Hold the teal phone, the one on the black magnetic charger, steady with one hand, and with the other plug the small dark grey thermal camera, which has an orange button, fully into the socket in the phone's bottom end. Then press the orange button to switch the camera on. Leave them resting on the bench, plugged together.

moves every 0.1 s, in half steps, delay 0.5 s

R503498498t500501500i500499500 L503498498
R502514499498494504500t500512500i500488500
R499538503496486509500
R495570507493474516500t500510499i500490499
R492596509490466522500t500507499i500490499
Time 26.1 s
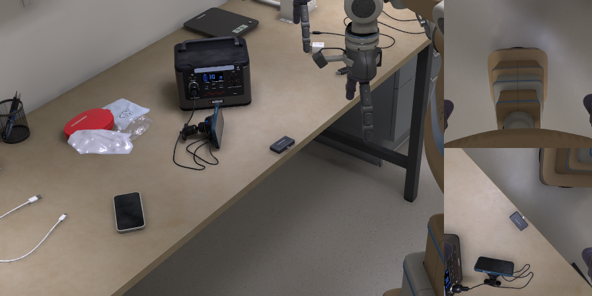C536 R529702641500600500509500400126t500426646i500574647e584626652 L548694538500600500491500600126t500575646i500426647e581621488

R491612508487460526500t500506500i500489500
R491616508488458528500t500506500i500495500
R491614508488458528500t500506500i500495500
R491618508486458529500t500501501i500492500
R492616509488460528500t500516501i500467497
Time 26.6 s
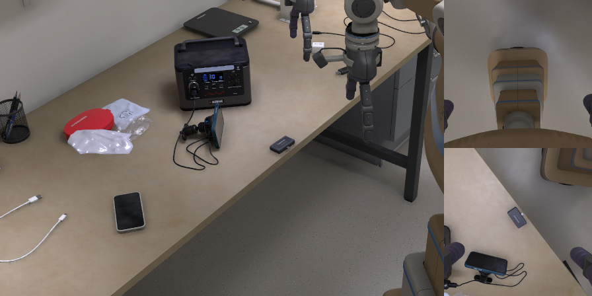C536 R527713642493600496522497402105t500439646i500560647e585631659 L548694538500600500491500600126t500575646i500426647e581621488

R490616510490462527500t500502500i500500501
R493604508491470521500t500503499i500500501
R498588504495482512500t500495499i500516500
R501564502500492507500e505590504 L502498496
R503544501e502566499
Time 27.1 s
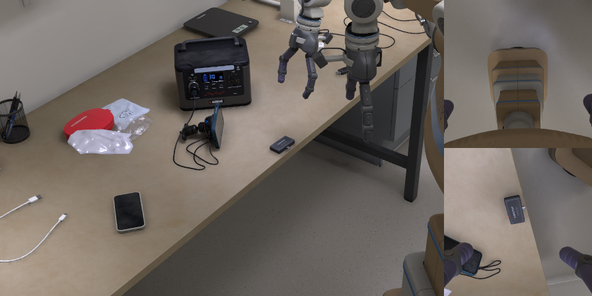C536 R524744644475594478557496418085t500446647i500548647e590657677 L548694538500600500491500600126t500575646i500426647e581621488

R503522498
R503508498
hold
hold
hold
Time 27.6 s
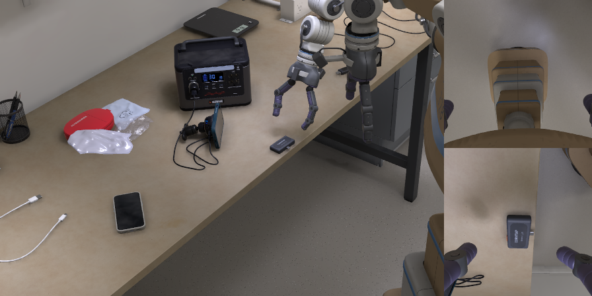C536 R522767645468589467572499430082t500450646i500548647e593684683 L548694538500600500491500600126t500575646i500426647e581621488

hold
hold
R506492499
hold
hold
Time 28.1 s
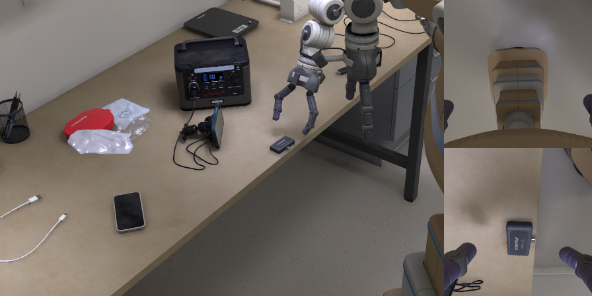C536 R522769645468589468571500430084t500450646i500550646e594688682 L548694538500600500491500600126t500575646i500426647e581621488

hold
R500506496t500505500i500496500
R498516492t500513500i500488500
R494524490i500488500
R493528488502498499500t500503500i500493500
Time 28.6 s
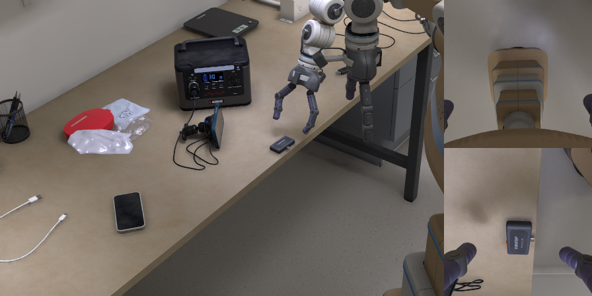C536 R522769645468589468571500430084t500450646i500550646e594686683 L548694538500600500491500600126t500575646i500426647e581621488

R493528488t500518496i500471494
R496522489t500506499i500491499
R497518490500500500500t500519496i500474493
R496512493t500492502i500512503
R499510494i500514503
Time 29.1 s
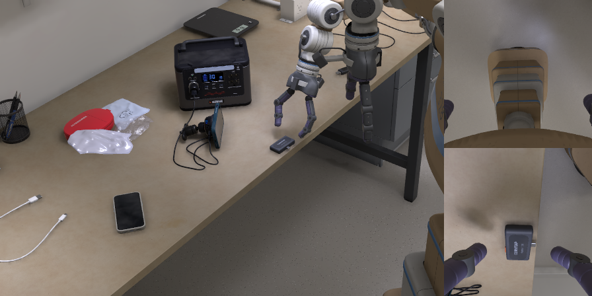C536 R521773644468589467571500430062t500461646i500540646e593694682 L548694538500600500491500600126t500575646i500426647e581621488

R500508496t500487502i500520504
R501502497t500495501i500509501
Rt500499500i500503500
hold
Ri500499500
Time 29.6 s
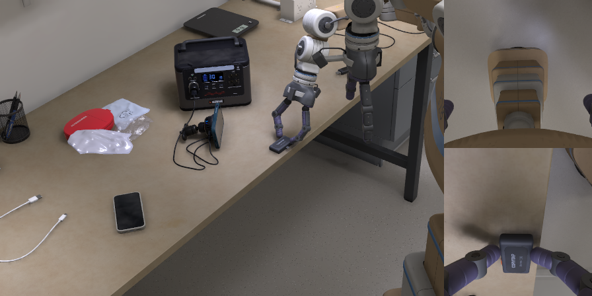C536 R519779642469589467572500431037t500471645i500524645e591703679 L548694538500600500491500600126t500575646i500426647e581621488

Rt500505500i500495500
hold
R503498498t500505500i500495500
Rt500502500i500498500
Rt500511498i500484496
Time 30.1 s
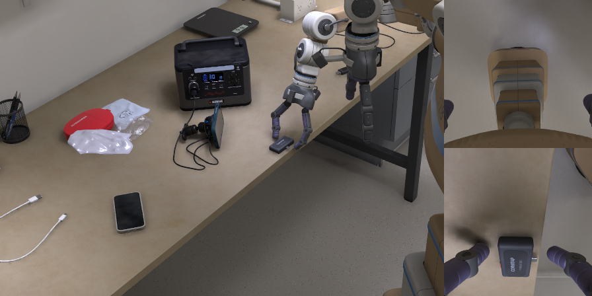C536 R519780642469589468572500431058t500463646i500537647e591704679 L548694538500600500491500600126t500575646i500426647e581621488

Rt500524493i500467488
Rt500533487i500456479
Rt500495502i500509503
Rt500493502i500511503
Rt500492502i500513503
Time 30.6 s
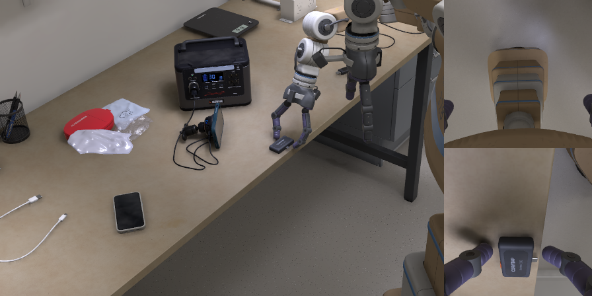C536 R519780642469589468572500431049t500467646i500532647e591704679 L548694538500600500491500600126t500575646i500426647e581621488

R502498499i500508501
Rt500495501i500501500
Rt500503501i500494500
Rt500504500
R502500499t500505500i500494500
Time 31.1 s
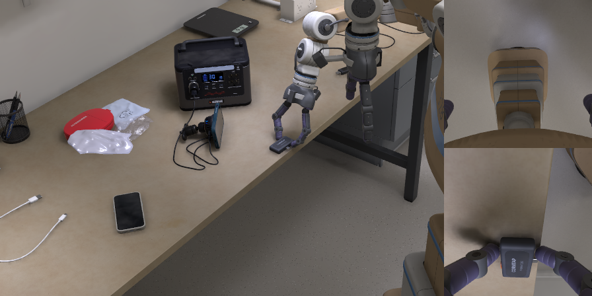C536 R519780642469589468572500431038t500472646i500527646e591704679 L548694538500600500491500600126t500575646i500426647e581621488

Rt500506500i500494500
Rt500506500i500499500
Rt500506499
Rt500507499i500499499
hold
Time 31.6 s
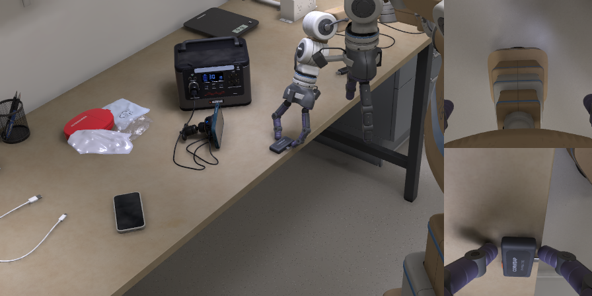C536 R519780642469589468572500431039t500472646i500527647e591704679 L548694538500600500491500600126t500575646i500426647e581621488

Rt500502500
Rt500515494i500474491
Rt500530485i500454475
Rt500539475i500442458
hold
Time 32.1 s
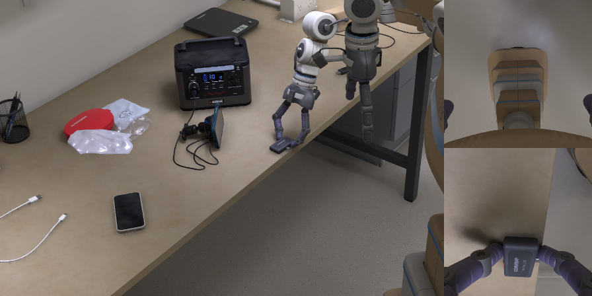C536 R518780642468589468572500431032t500478646i500527647e591704679 L548694538500600500491500600126t500575646i500426647e581621488

hold
R502472499t500536477 L496506500505492493500t500495500i500506500
R502446496501498502500t500536478 L488514503511484482500t500488500i500512500
R504424484496486505500t500534479i500444461 L477522504516476472500t500488500i500512500
R506418466493474508500t500529484i500450469 L471526505519472466500t500490500i500511500
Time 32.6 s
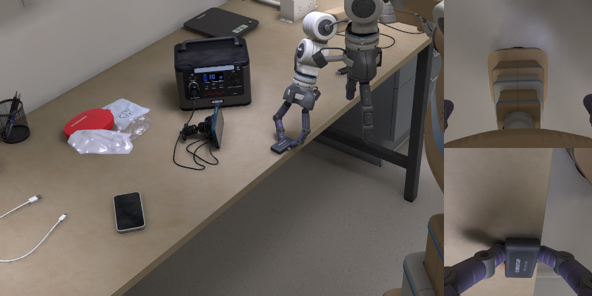C536 R519780641469589467572500431027t500482644i500525646e591704679 L548694538500600500491500600126t500575646i500426647e581621488

R507430452489460513500t500531483i500448467 L469530506520468463500t500493500i500511500
R508448442486452515500t500535480i500444461 L470530508520468463500t500495500i500510500
R509458439484448516500t500536478i500443458 L470532508520468463500t500495500i500504500
R508460438485448518500 L472532507520468463500t500494500i500504500
R507460436485448518500 L472532507520468463500t500499500i500508500
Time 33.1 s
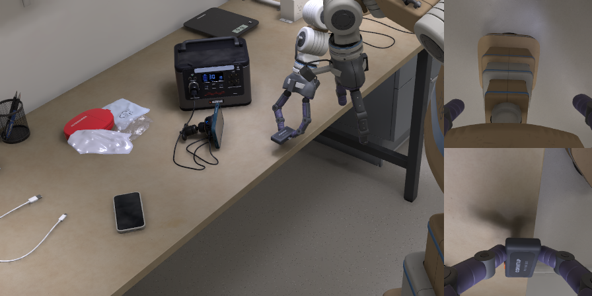C536 R519769640469588464576500435027t500482644i500525646e591699680 L545697539514599509478495597108t500562646i500438647e575626487

R509460435485446518500e458518483 L472532507520468463500t500484500i500532496
R507458436484446516500t500532482i500447465e451510480 L472532507520468463500t500498500i500499500
R505460437484448516500t500527487i500453473e445504476 L474532508520468463500i500491500
R507460436485448518500t500521491i500460480e441502474 L474532508522466462500
R506460434485448518500t500516494i500467486e436496470 L473532509520466463500
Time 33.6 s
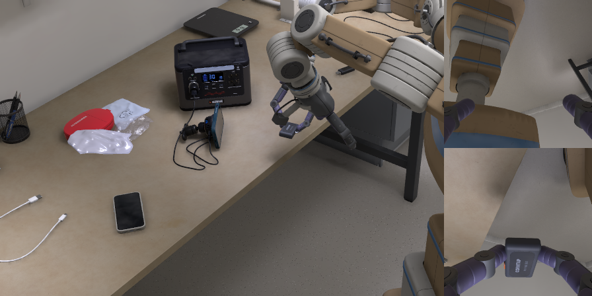C536 R520757624477579443596508472027t500482644i500525646e589698680 L537706543541585533449491585088t500553646i500449647e559641483

R506458434485446518500e428490463 L474534508520466463500
R506458434485446518500e425482458 L474532508520468463500
R506458434487448517500e424476452 L474534508522468462500
R506458434487448517500e427468445 L475532510520468463500
R506458434485448518500e424460440 L478534510520466463500
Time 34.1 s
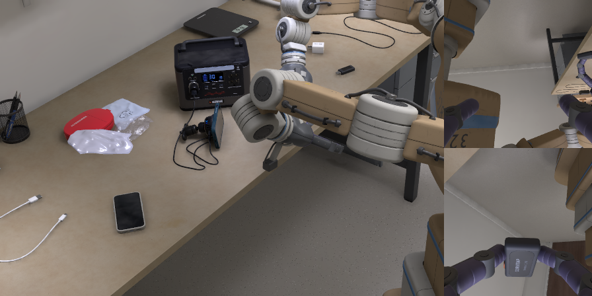C536 R522747608497568427596523517028t500481645i500525646e577700675 L529714546553560560425500566083t500550647i500451647e549661478

R504460435485450518500e427454434 L483530514519468466500
R505464441487456514500e436450433 L498526533516476475500
R506472455490466510500e454454444 L516516551506488487500
R506480471493476508500 L524508549
R506484478495482507500 L521504536
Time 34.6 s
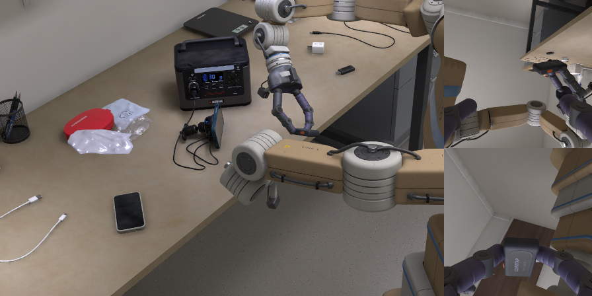C536 R523737591524560423573541555028t500480645i500525646e559695665 L521722550548530583412519544084t500551646i500450647e546682475

L514498517501500502500
hold
R505496497
hold
hold
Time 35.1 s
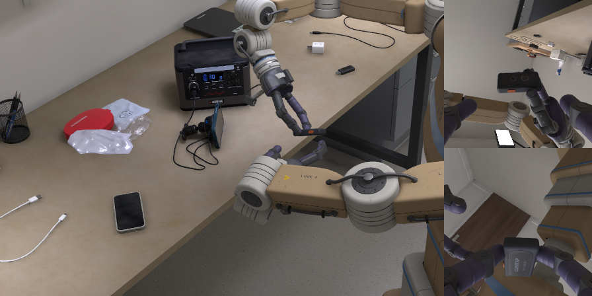C536 R524730579542556429547553570028t500480645i500525646e546684651 L521728560539516591411531533084t500551646i500450647e547696478

R503498498
L507496496
L510494494
hold
L510494497
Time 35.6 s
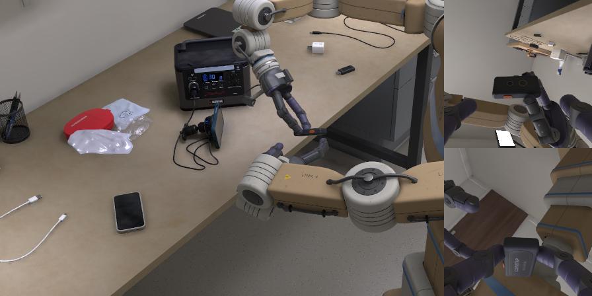C536 R524729578543556429545554571028t500480645i500525646e544683649 L522728561539516591411530533084t500551646i500450647e548696479

hold
hold
L507496500
L508498509501504502500
L509498523502506503500
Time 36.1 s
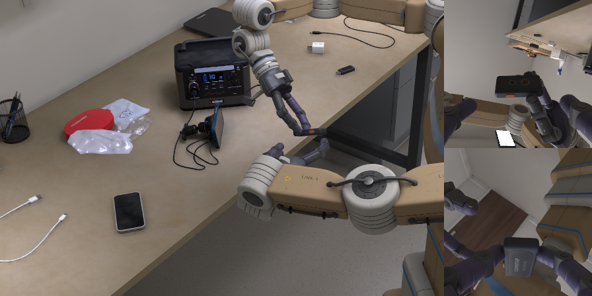C536 R524729578543556429545554571028t500480645i500525646e544683649 L522728561539516591411530533084t500551646i500450647e547697478

L514498531502506503500
L518500536501504502500
L521502532
L519502526e504510511
L516500521e505510504
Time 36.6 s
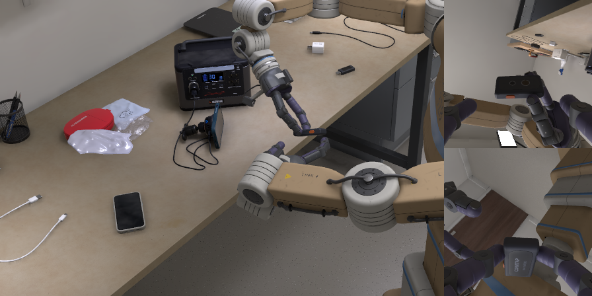C536 R524729578543556429545554571028t500480645i500525646e544683649 L523728563541516590411529535084t500551646i500450647e548696479

L513498515
L511498512
L512498509
hold
Rt500519492i500469487
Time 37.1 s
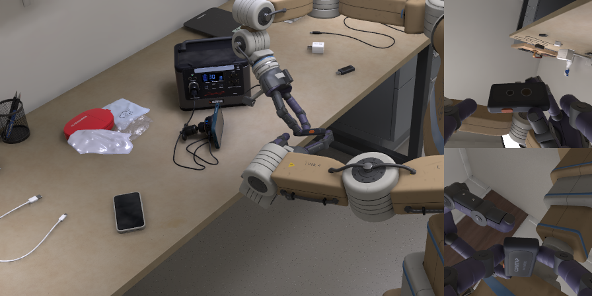C536 R524729578543556429545554571028t500480645i500525646e544683649 L526729571543515589412528538084t500551646i500450647e549696486

hold
hold
Lt500493500i500506500
Lt500487500i500512500
Li500512500
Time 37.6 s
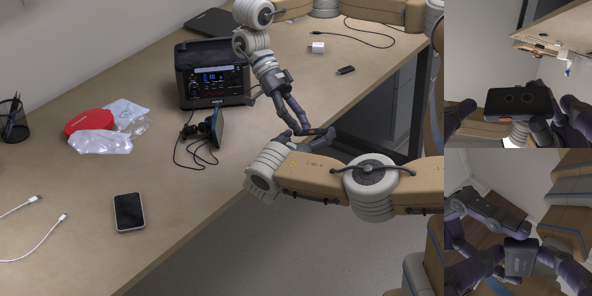C536 R524729578543556429545554571028t500480645i500525646e544683649 L527729574543515589412528537084t500551646i500450647e549698487

Li500512500
Lt500509499i500505500
Lt500484497i500523495
Lt500465490i500546482
Rt500521491i500466485 Lt500453481i500560466
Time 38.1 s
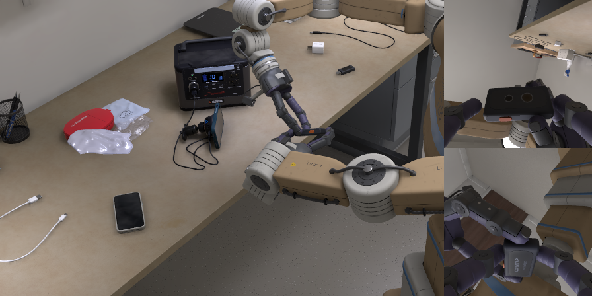C536 R524729578543556429545554571028t500480645i500525646e544683649 L527729574543515589412528537068t500542647i500458647e549698487

Rt500519492i500469487 L505498497t500455482
Lt500455481i500561465
Lt500456482i500560467
Lt500457483i500559468
Li500558469
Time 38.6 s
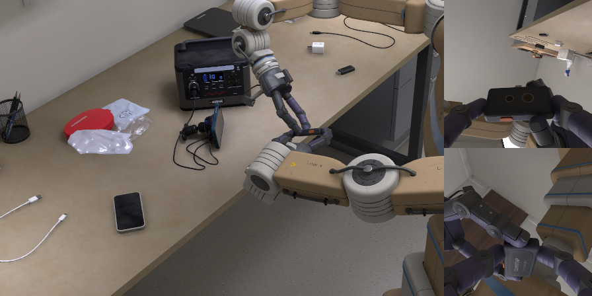C536 R524729578543556429545554571028t500480645i500525646e544683649 L527729574543515589412528537059t500539646i500463646e549698487

Rt500514494i500476491 Lt500458484i500558470
Rt500505499i500491498
Rt500499500i500501500
Rt500497500i500503500
Rt500496500i500505500
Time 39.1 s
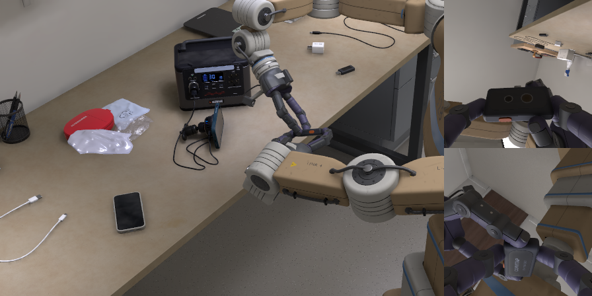C536 R524729578543556429545554571028t500480645i500525646e544683649 L527729574543515589412528537059t500538645i500463646e549698487

Rt500492500i500505500 Lt500459485i500557471
Rt500494500i500502500
hold
R503494501t500496500i500502500
R493482516
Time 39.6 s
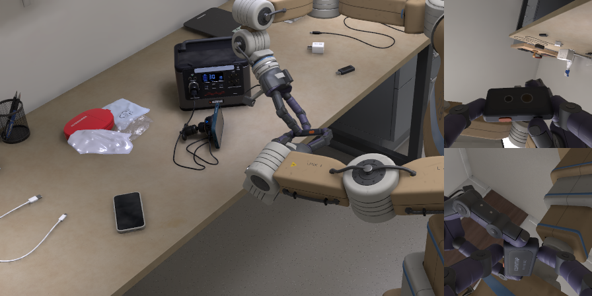C536 R524729578543556429545554571034t500477646i500527647e544683649 L527729574543515589412528537059t500538645i500463646e549698487

R482468536
R465458559506508499500
R452460576512518500500e504406475
R448484578522530501500e515434503
R452510574530540499500t500505500i500495500e521470525
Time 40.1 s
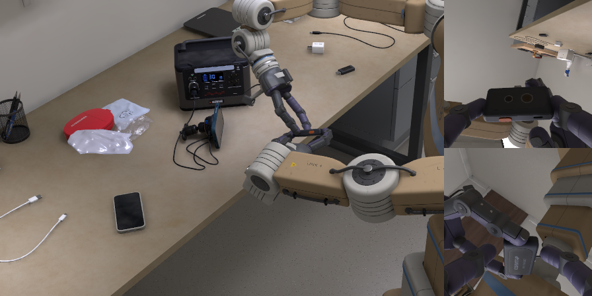C536 R523729579543556429545554571045t500469646i500531647e544683649 L527729574543516589412528537059t500538645i500463646e549698487

R456526567531546498500e521494529
R454530564532548500500t500505500i500495500e517504525
R453528562534548499500t500504500i500494499e509504516
R453528562534546499500t500514496i500479493
R451528563532546500500t500506499i500491498
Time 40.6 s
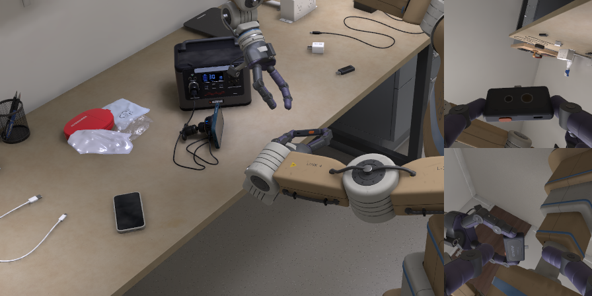C536 R512723597532564430556547568048t500468646i500532647e545665647 L527729574543515589412528537059t500538645i500463646e549698487

R453528562532546500500t500497501i500504502
R453528562535548501500
R453528562535548501500i500508502
R452528560532546500500
R452528560532546500500
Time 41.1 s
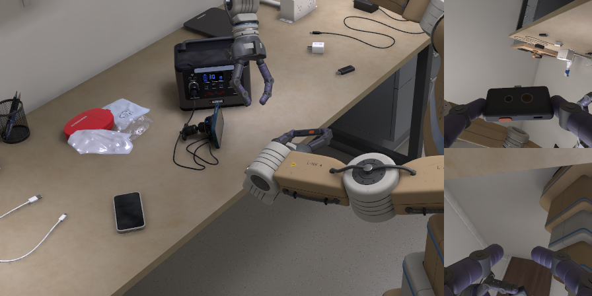C536 R498731614507582442582528549019t500481644i500516644e550665654 L527729574543515589412528537059t500538645i500463646e549698487

R450528561534546499500
R452532558532544500500
R466540541525532499500
R480550525516520500500
R493546508510510501500
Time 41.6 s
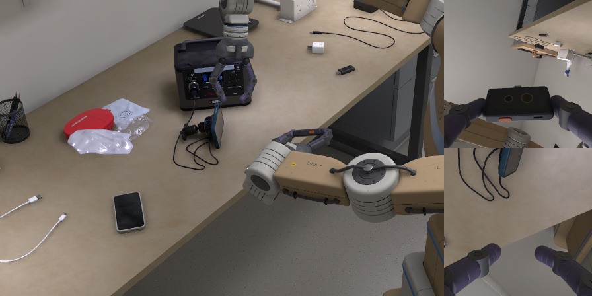C536 R484739632489594469597517517034t500475646i500525647e548666651 L527729574542516589412528537059t500538645i500463646e549698487

R503536501
R507518496
hold
R507498496
hold
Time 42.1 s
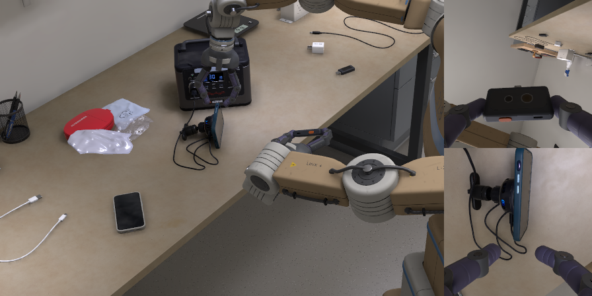C536 R474750645485599493599514491034t500475646i500525647e539672637 L527729574543516589412528537059t500538645i500463646e549698487

hold
hold
hold
R511496496
hold
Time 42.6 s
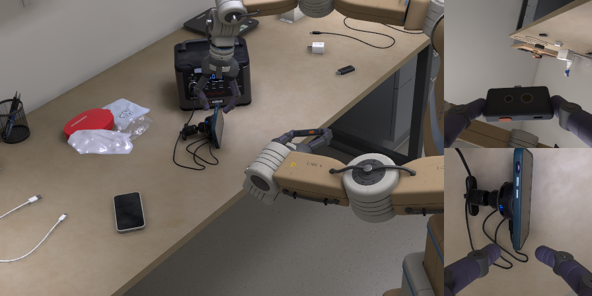C536 R474754645484599494598515491034t500475646i500525647e539675638 L527729574543515589412528537059t500538645i500463646e549698487

hold
hold
R504510495
R501524495
R499536494
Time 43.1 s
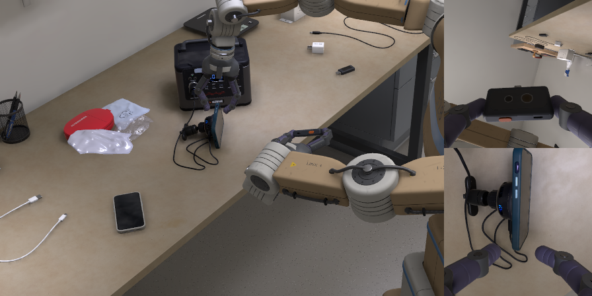C536 R474754645484599494598515491034t500475646i500525647e539675638 L527729574543515589412528537059t500538645i500463646e549698487

R499538494498500501500
R499536494
R501530495
R501524495
R502518496
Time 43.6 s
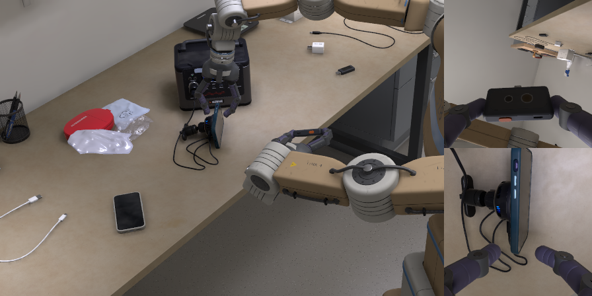C536 R474758645485599494598515491034t500475646i500525647e539677638 L527729574543516589412528537059t500538645i500463646e549698487

R504512495
R505508497
R505502497
R507498496
hold
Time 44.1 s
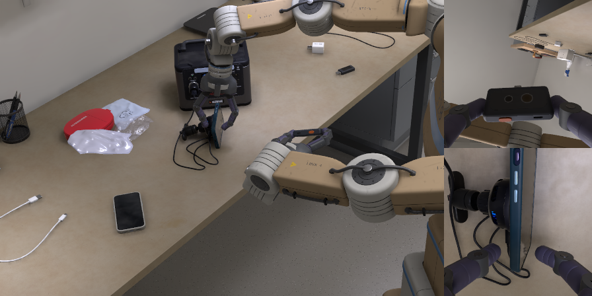C536 R472767644485599493598515491034t500475646i500525647e537685632 L527729574543516589412528537059t500538645i500463646e549698487

hold
Rt500505500i500495500
hold
Rt500505500i500495500
Rt500505500i500495500
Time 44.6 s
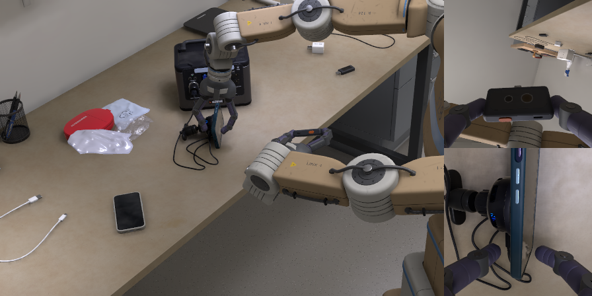C536 R471769644484599494598515491034t500475646i500525647e536687630 L527729574543515589412528537059t500538645i500463646e549698487

Rt500505500i500495500
Rt500505500i500495500
Rt500505500i500495500
Rt500505500i500495500
Rt500505500i500499500
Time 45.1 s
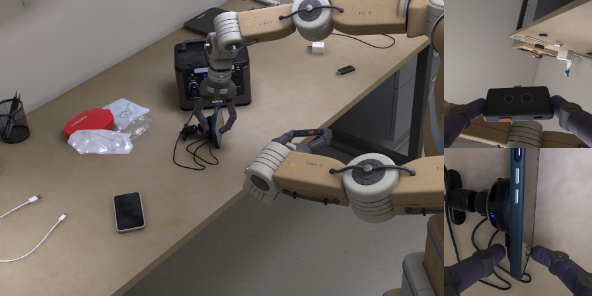C536 R471769644484599494598515491024t500480646i500520647e536687631 L527729574543515589412528537059t500538645i500463646e549698487

Rt500505500
Rt500508497i500487495
Rt500522487i500464479
Rt500534475i500449459
Rt500537471i500448453
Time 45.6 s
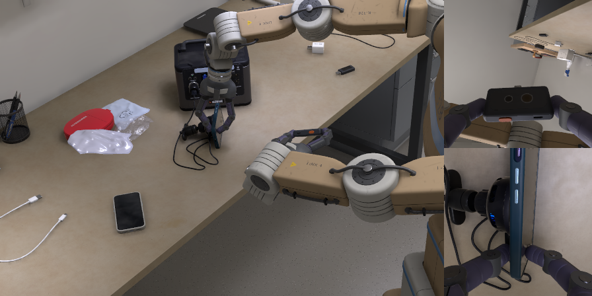C536 R471769644484599494598515491010t500488646i500515647e536687631 L527729574543515589412528537059t500538645i500463646e549698487

Ri500448454
Rt500535473
hold
hold
hold
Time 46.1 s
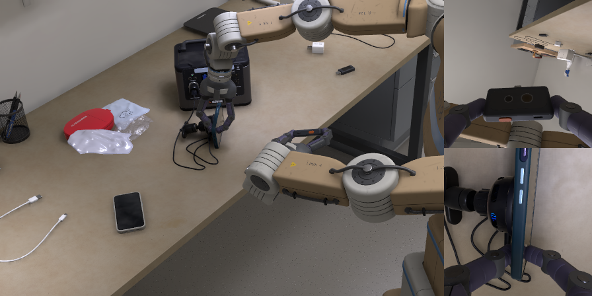C536 R471769644485599494598515491005t500492645i500512646e536687631 L527729574543516589412528537059t500538645i500463646e549698487

hold
hold
hold
R508476498 L500498496501492490500
R507458496 L490500494500482479500e501528478
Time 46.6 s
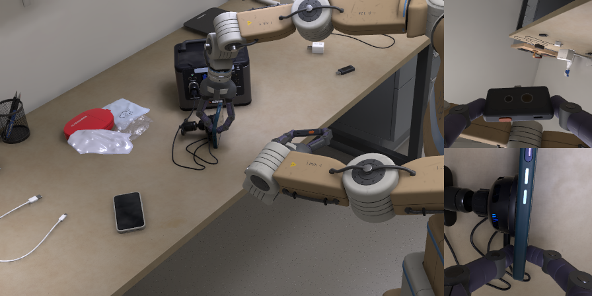C536 R471769644485599494598515491004t500492644i500513646e536687631 L527729574543515589412528537059t500538645i500463646e549698487

R508440491 L480502493499472470500e506548462
R516432484498498501500 L475502493497466463500e515564459
R526436469497498499500 L473502493497464458500i500558470
R535448452494498497500 L471504494497462458500
R539462443492496498500t500534475i500447453 L470504492498462460500
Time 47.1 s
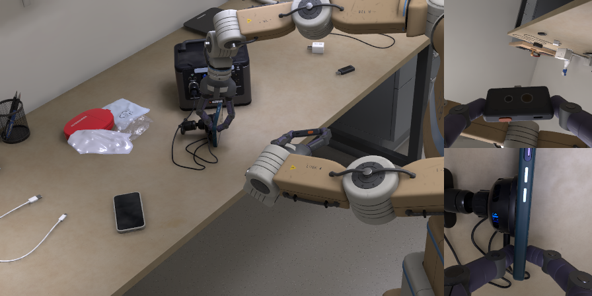C536 R471767644484599494598515491004t500493644i500513646e536686631 L526730574540513591412532534059t500538645i500463646e549699486

R538466439492496498500 L467504491497460458500
R540468438492496498500 L468504493497460458500
R537468437491496496500e511478515 L468504493498460457500
R537470440491494496500e508476507 L468504493498462457500
R537468437491494496500 L466502494498462457500
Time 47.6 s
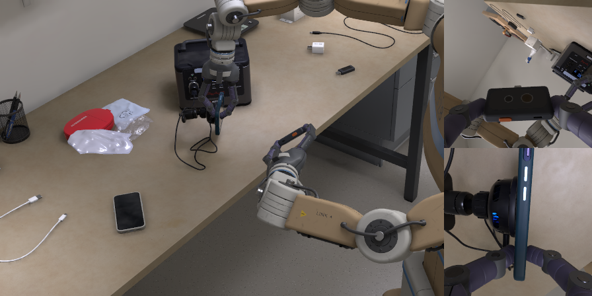C536 R475753636485598490599514492004t500493644i500513646e539675638 L517731573514507599422562506059t500538645i500463646e554715476

R536470438492496498500 L466500494497462458500
R536468438490496499500e505480501 L467502496497460458500
R537470440489496497500 L468502497497460458500
R535470441491496496500 L469504502496464461500
R528474449494496497500 L479508524498476473500
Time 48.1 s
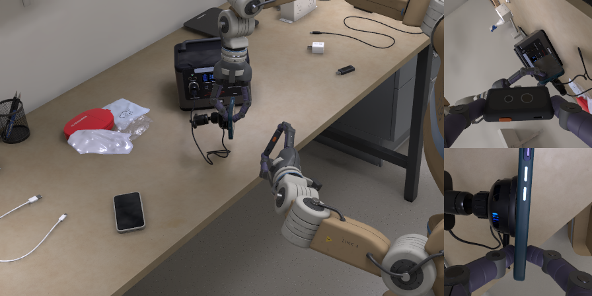C536 R484746621487598482599512495004t500493644i500513646e544669647 L507733572483512598453587481059t500538645i500463646e565731474

R523478459495496499500 L488514544499486487500e496486537
R520482470 L497514546e491482524
R515486478497500499500 L501508534e486482508
L505504516500500500500
hold
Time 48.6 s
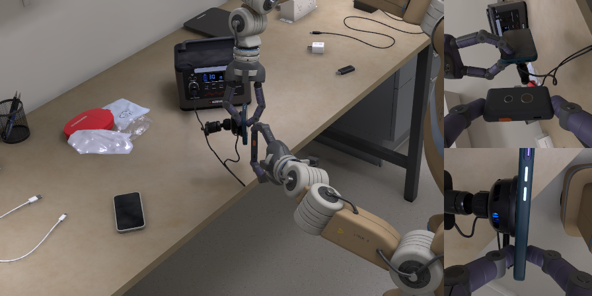C536 R492739605490596473600509497004t500493644i500513646e547665649 L497735572458526587496595470059t500538645i500463646e570736480

hold
hold
hold
hold
R501496497 L502496499
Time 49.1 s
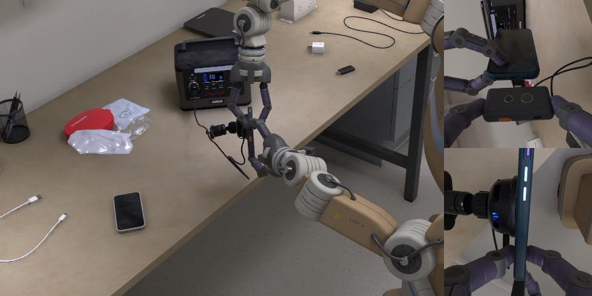C536 R495737599491595471600508498004t500493644i500513646e547664649 L496738581456528585501595469059t500538645i500463646e568733485

R499496498
hold
Ri500447452 L501496497
hold
hold
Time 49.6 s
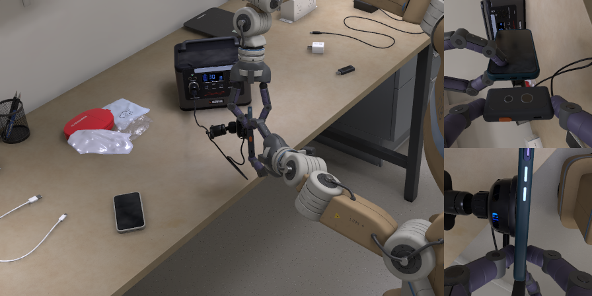C536 R495737599491595470600508498004t500493644i500513646e547664649 L496738581456528585501595469059t500538645i500463646e568733485

R503496498
hold
hold
hold
hold
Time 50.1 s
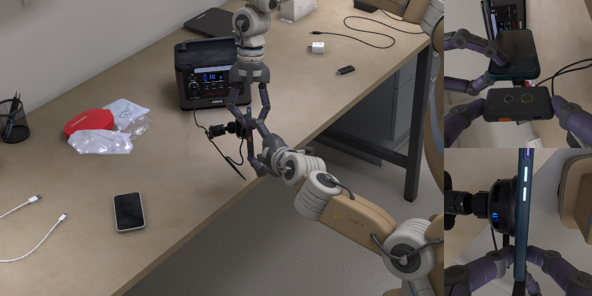C536 R494737599491595470600508498004t500493644i500513646e546664648 L496738581456528585501595469059t500538645i500463646e568732485

L504496502500502500500
L502496508
L500496507500504500500
L502496503e487486498
L502496499
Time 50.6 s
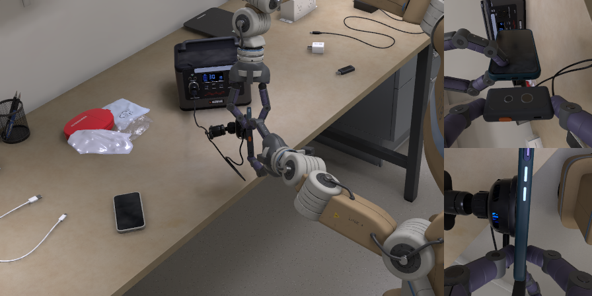C536 R494737599491595470600508498004t500493644i500513646e546664649 L496738581456528585501595469059t500538645i500463646e568732485

hold
hold
hold
L504498502499500503500
L503498505499502503500
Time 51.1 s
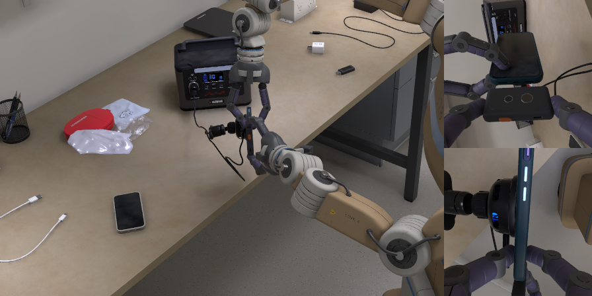C536 R494737599491595470600508498004t500493644i500513646e546664649 L496738583458528586500595469059t500538645i500463646e566731486

L503500505
L504498502
L504498502
L504498502e493492500
L502496503e489490497
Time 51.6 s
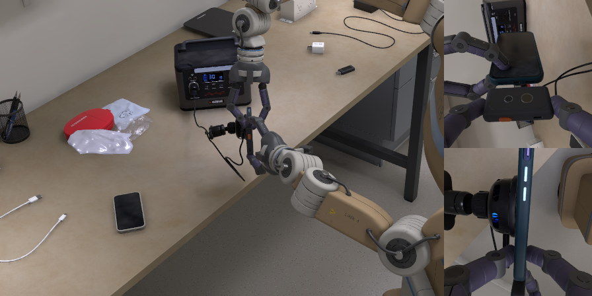C536 R494737599491595470600508498004t500493644i500513646e546664649 L496738583458528586500595469059t500538645i500463646e566730485

Rt500533476i500447451 L502494503e489488497
L503492505e492490502
L505492504e496492505
R504496495496498500500 L506492506501500502500
R504496495491498501500 L504494507
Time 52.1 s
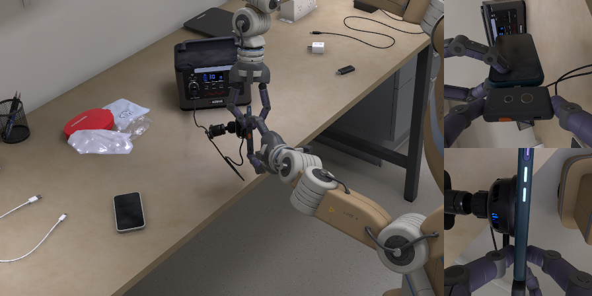C536 R494737599492595471600508498004t500493644i500513646e546664649 L496739584458528586499595469059t500538645i500463646e566730486

R503496494487500501500 L504494507
R502496492485500502500 L505494509502502503500
R503496489485500502500 L505494509
R505494488485498502500 L504494511502502503500
R504494486484498500500 L505494513
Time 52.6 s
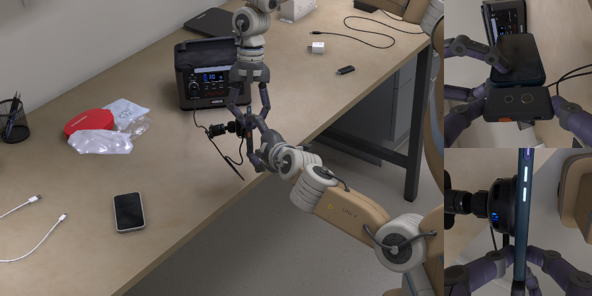C536 R495737599492595469600508498004t500493644i500513646e547665649 L495738585458528586499595468059t500538645i500463646e564729485

R503494485487498501500 L508494514501502502500
R502494483489498502500 L508492514501502502500
R503494482491498501500t500535473i500448454 L506492515t500458484i500556472e492486509
Le492486509
hold
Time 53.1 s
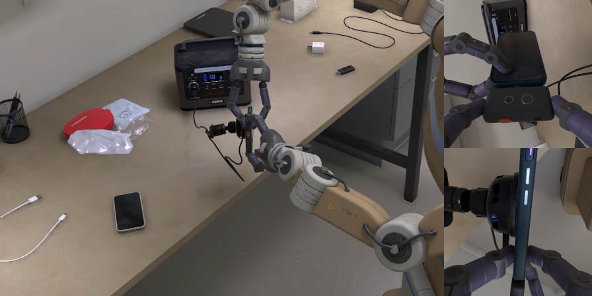C536 R495737600491590458600508497004t500493644i500513646e549668654 L495738585458527586497595468059t500538645i500463646e564729486

R502494483497500502500 L509494516
hold
R503494482497498502500
hold
R503494482494498501500 L509492516
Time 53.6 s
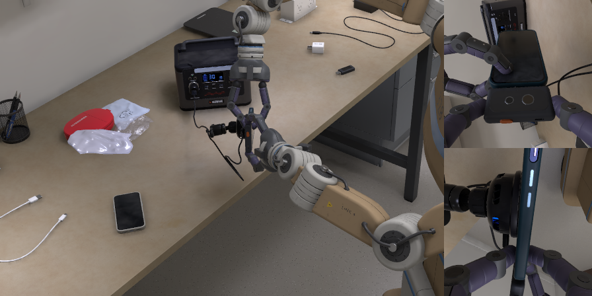C536 R495737599492588453600507496004t500493644i500513646e550670656 L495738586458528586497595468059t500539645i500464646e564728485

R502494483492498502500 L508492518504502502500
R502494480492498502500
R502494480494498501500 L509492520
hold
L508492518503504501500t500455483i500556471
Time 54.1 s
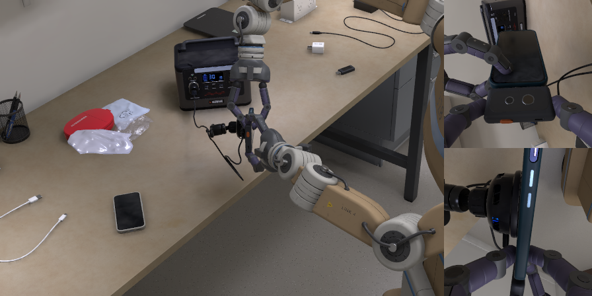C536 R495738599491587452600508496004t500493644i500513646e551670656 L495738586457528586497595468059t500539645i500464646e564728485

hold
hold
L511492519
hold
R503494477
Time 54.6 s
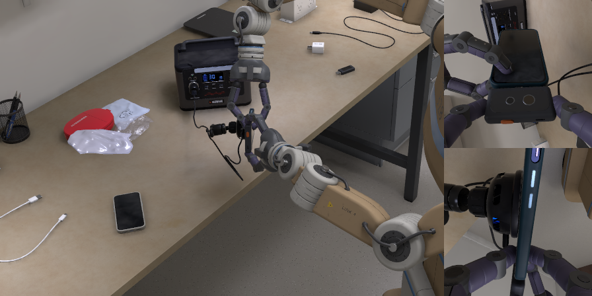C536 R495738599491586450600508496004t500494643i500513646e551671657 L495738586457527586496595468059t500540645i500465645e564728485

L509490520
R502492476494498501500 L510490522
R502492476 Le493486516
R502494476497498502500
L507494517t500454482i500557470
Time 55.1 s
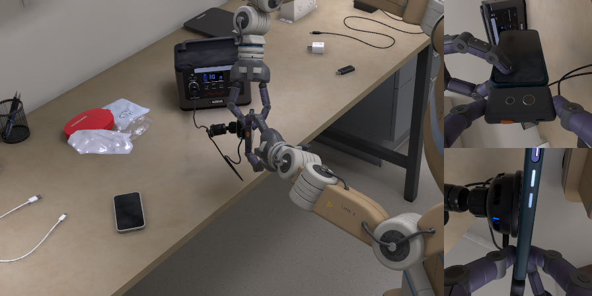C536 R495738599491586450600508496004t500494643i500513646e551671657 L495738586458528586496594468059t500540645i500465645e564728485

hold
hold
hold
hold
hold
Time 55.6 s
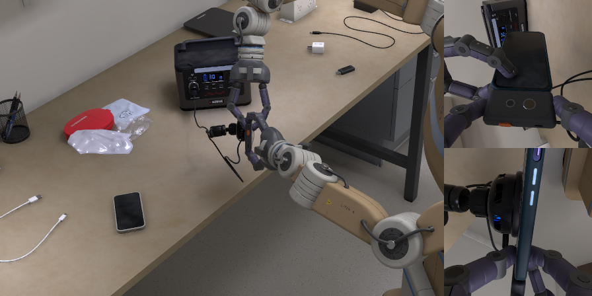C536 R495738598491586449600507496003t500494643i500514646e551671657 L495738587458527586496595468059t500540645i500465645e563727485

hold
hold
hold
hold
hold
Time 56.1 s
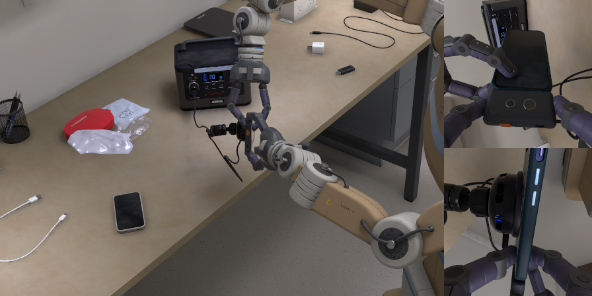C536 R495738598491586449600507496003t500494643i500514646e551671657 L495738587458527586495595468059t500540645i500465645e563727485

hold
hold
hold
R503492485506498503500 L510496513506498499500
R502492487515498503500 L509498508509496499500
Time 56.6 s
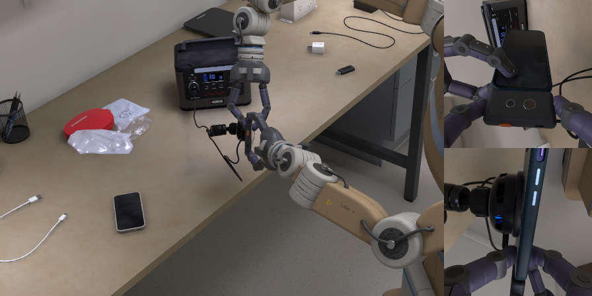C536 R495738598491586449600507496003t500494643i500514646e551671657 L495738587458527586495595468059t500540645i500465645e563727485

R501492490522498501500 L508498507512494500500
R501492495522500501500 L506500503512492500500
R503492498524500502500 L505500501511492498500
R503494501522500501500 L505500497511494498500
R503494501514500501500 L504500495507496500500
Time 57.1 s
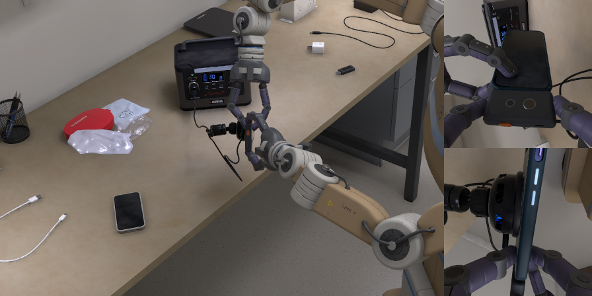C536 R495738599491587452600508496003t500494643i500514646e551671657 L495738587456526586496595469059t500540645i500465645e564727485

hold
hold
hold
hold
L501496495
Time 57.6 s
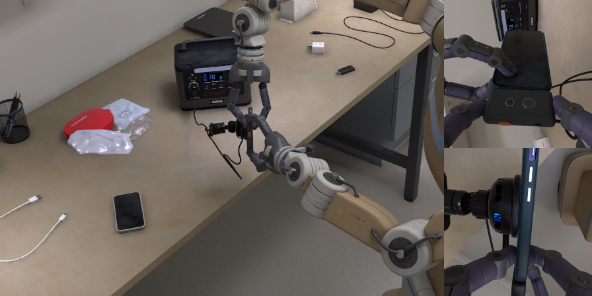C536 R495737599492595469600508499004t500494643i500514646e547665649 L496739587452519586498597478059t500540645i500464645e568732486

hold
Lt500460487i500551477
R503496501 L503498498t500483497i500524495
L503498501t500501500i500500501e490494499
Lt500503500i500498500e490492499
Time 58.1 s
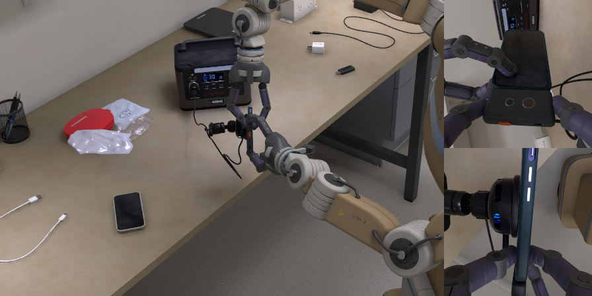C536 R495737599492595470600508499004t500494643i500514646e546665649 L496739587451518585498598478059t500540645i500464645e569733486

Lt500504500i500497500
Lt500504500i500494500
Lt500504500i500494500
Lt500500501
Lt500501501i500496501
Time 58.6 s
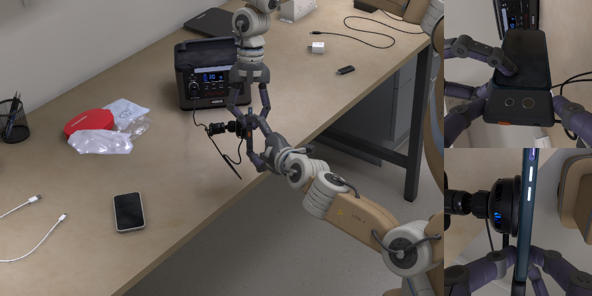C536 R495737599492595470600508498004t500494643i500514646e546665649 L496739587451518585498598478063t500541645i500462646e568733486

L503494489t500504500i500494500
L502490476t500505500
L501492462
L502498455497504499500i500498500
L502516460493508500500
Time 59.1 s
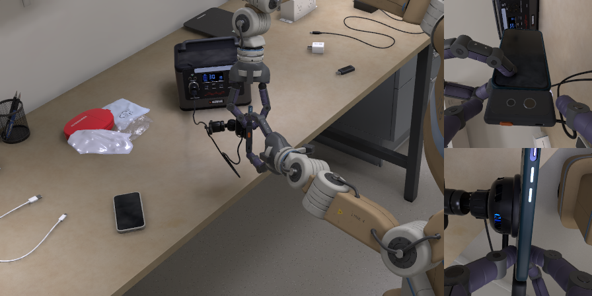C536 R494737599492595470600508498003t500494643i500514647e546665649 L496739587451518585498598478073t500546646i500456646e568732485

L501530469488510500500
L500534479488510500500
L501526486493508500500
L502514492496504500500
hold
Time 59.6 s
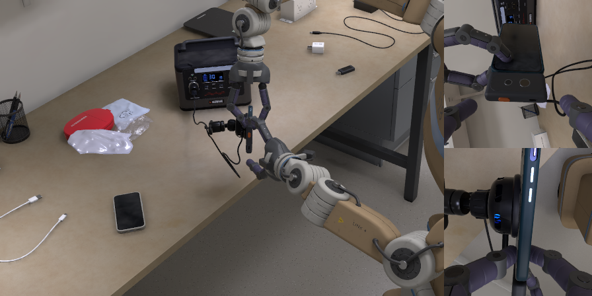C536 R494737599492595470600508498003t500494643i500514647e546665649 L495739579452520586498597477084t500550646i500450646e568733480

hold
L501500502504502502500
L501502506505504504500
L502502508
L502500508501500502500
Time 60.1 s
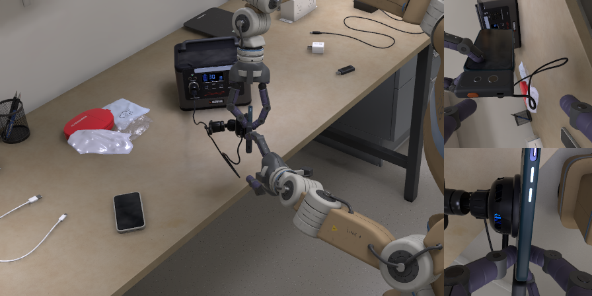C536 R494737599492595470600508498003t500494643i500514647e546665649 L495746576458526587496595470084t500550646i500450646e565732476

L504500507
hold
R502494496501500502500 L505498504
Li500500501
hold
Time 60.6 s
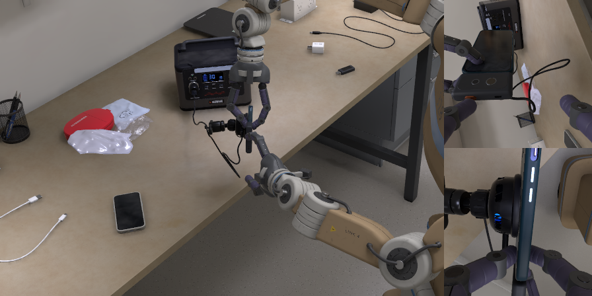C536 R494737599492595470600508498003t500494643i500514647e546665649 L495747577459523588494596472084t500550646i500450646e565731477

R503492494
L503498501
L504494491
R501494495 L503490482
R499498503503500501500 L502486476
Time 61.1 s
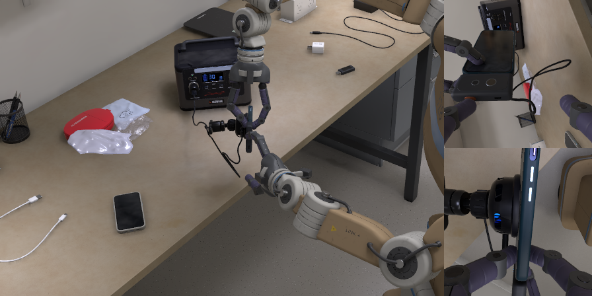C536 R494738600491595471600509498003t500494643i500514647e546665649 L495747578458522588494596473084t500550646i500450646e566732478

R497504515504500500500 L502478471
R494510529506502499500 L503472466
R487516542509502499500 L504466459
R482524557513502499500 L502462455
R477530569517502497500 L503462457
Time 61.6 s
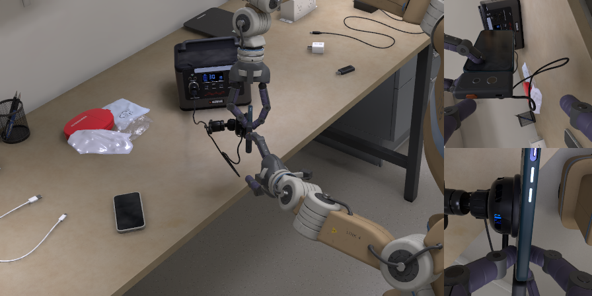C536 R494737599491595471600509498003t500494643i500514647e546665649 L495746576458523588494596472084t500550646i500450647e566732476

R476534574517504497500 L504468463
R474534575518502499500 L504474470
R475534577518502499500 L503480477
R475532577518502499500 L503486485
R475536572518504499500 L501492490
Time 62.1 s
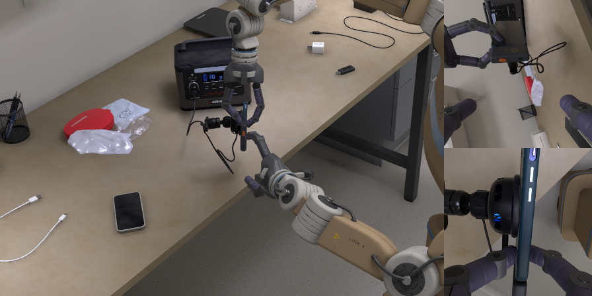C536 R491743611493597478600507498003t500494643i500514647e545666648 L495739566458523588494596472084t500550646i500450647e565732469

R476542567518504499500
R482544545t500533475i500447452 L503496498
R488542523507500500500
R493538508
R497530499
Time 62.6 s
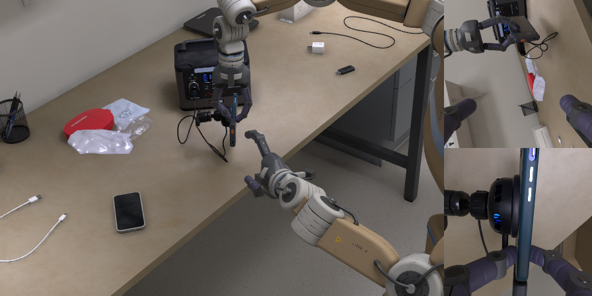C536 R483753631495600492600504497003t500494643i500514647e541670641 L495734560458523588494596472084t500550646i500450647e565731463

R501520497
R504512500
R506506499501500502500
R508502498
hold
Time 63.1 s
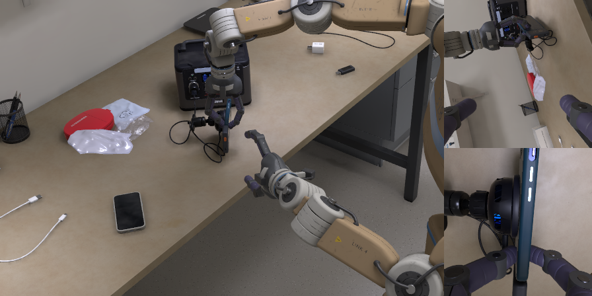C536 R479765640497600499600503496003t500494643i500514647e536682628 L495734560458523588494596472084t500550646i500450647e565731463

hold
hold
hold
hold
hold
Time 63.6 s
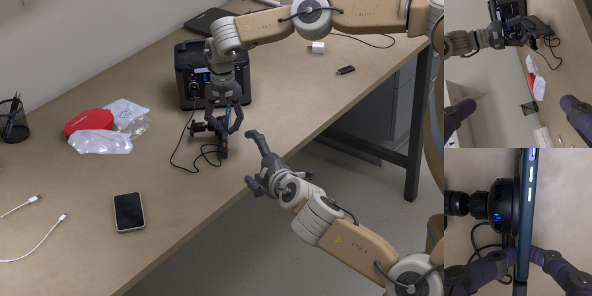C536 R478769640496600499600504496003t500494643i500514647e535685627 L495734560458523588494596472084t500550646i500450647e565731463

R510494497
R511494496
hold
hold
hold
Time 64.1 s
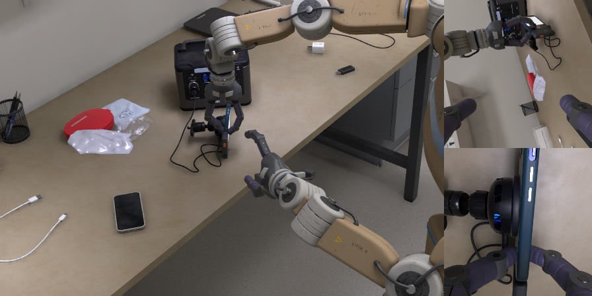C536 R478769640496600499600504496003t500494643i500514647e535685627 L495734560458523588494596472084t500550646i500450647e565731463

R508498498
R508502498t500526483i500455468
Rt500510495i500482492
Rt500499500i500501500
R505500497500500500500t500497500i500503500
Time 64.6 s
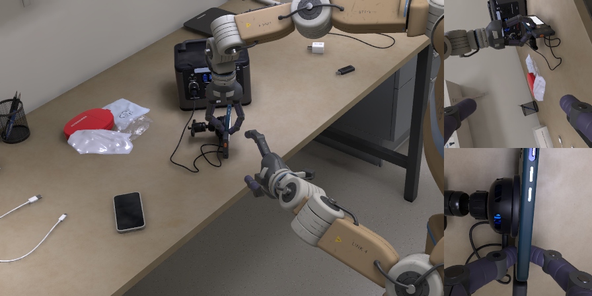C536 R479769640496600499600504496003t500494643i500514647e536685628 L495734560458523588494596472084t500550646i500450647e565731463

Rt500495500i500504500
Rt500480501i500515499
Rt500474502
Rt500475501
R508496498t500490501i500504500
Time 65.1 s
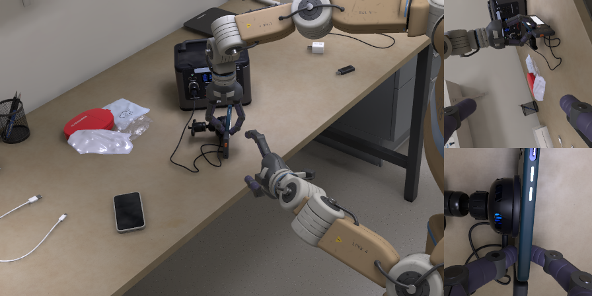C536 R479769640496600499600504496007t500492643i500516647e536685628 L495734560458523588494596472084t500550646i500450647e565730463

Rt500501501
Rt500506501
hold
hold
R508488498
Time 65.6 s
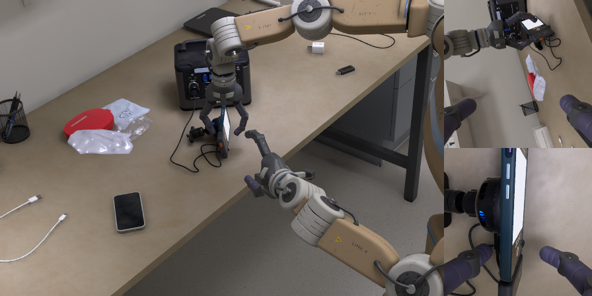C536 R479770640496600499600504496050t500464645i500530646e535685628 L495734560458523588494596472084t500550646i500450647e565731463

R506478499
R505464497
R507454496
R510442497
R514434496
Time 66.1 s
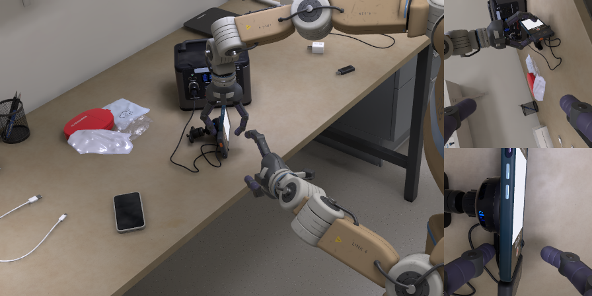C536 R479770640496600499600504496046t500469646i500531646e535685628 L495734560458523588494596472084t500550646i500450647e565731463

R520428495
R525430495
R522440494
R518456494
R513476495
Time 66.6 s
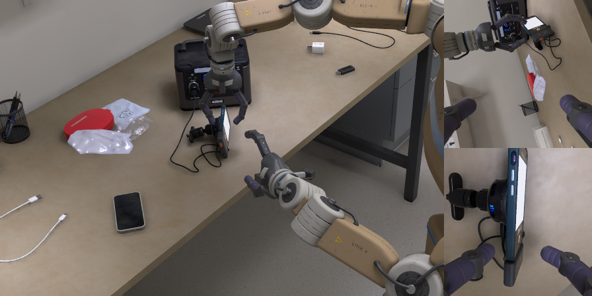C536 R479759640496600499600504496046t500469646i500531646e536679629 L495734560458523588494596472084t500550646i500450647e565731463

hold
hold
hold
hold
hold
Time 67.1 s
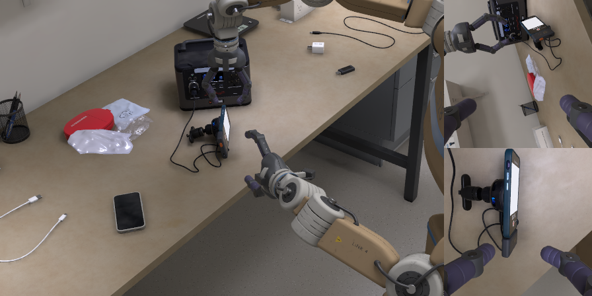C536 R482745640496600499600504496046t500469646i500531646e539667635 L495734560458523588494596472084t500550646i500450647e565731463

R505498497
hold
hold
hold
hold
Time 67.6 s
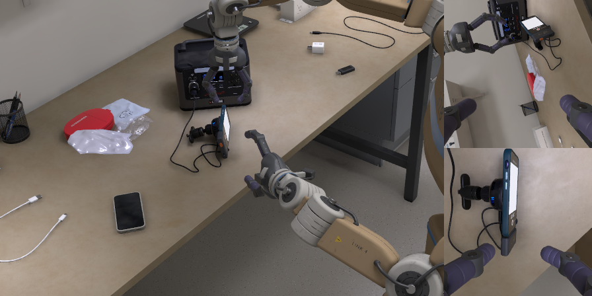C536 R482745640496600499600504496046t500469646i500531646e539667635 L495734560458523588494596472084t500550646i500450647e565730463

hold
hold
hold
hold
hold
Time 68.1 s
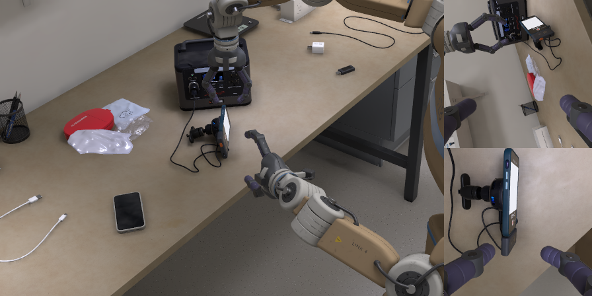C536 R482745639496600499600504496046t500469646i500531646e539667635 L495734560458523588494596472084t500550646i500450647e565730463

hold
hold
hold
hold
hold
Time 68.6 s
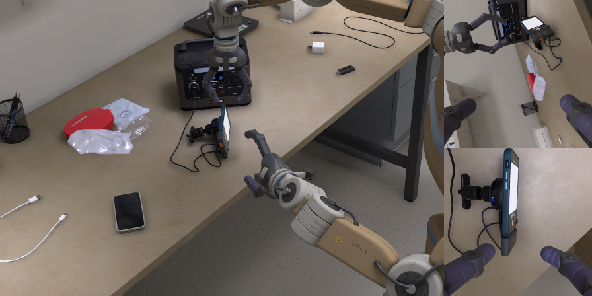C536 R482745639496600499600504496046t500469646i500531646e539667635 L495734560458523588494596472084t500550646i500450647e565730463

hold
hold
hold
hold
hold
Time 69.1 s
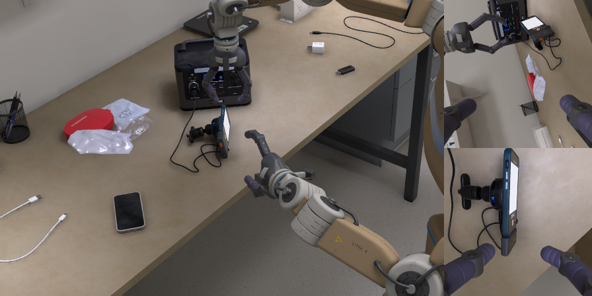C536 R482745639496600499600504496046t500469646i500531646e539667635 L495734560458523588494596472084t500550646i500450647e565730463

done
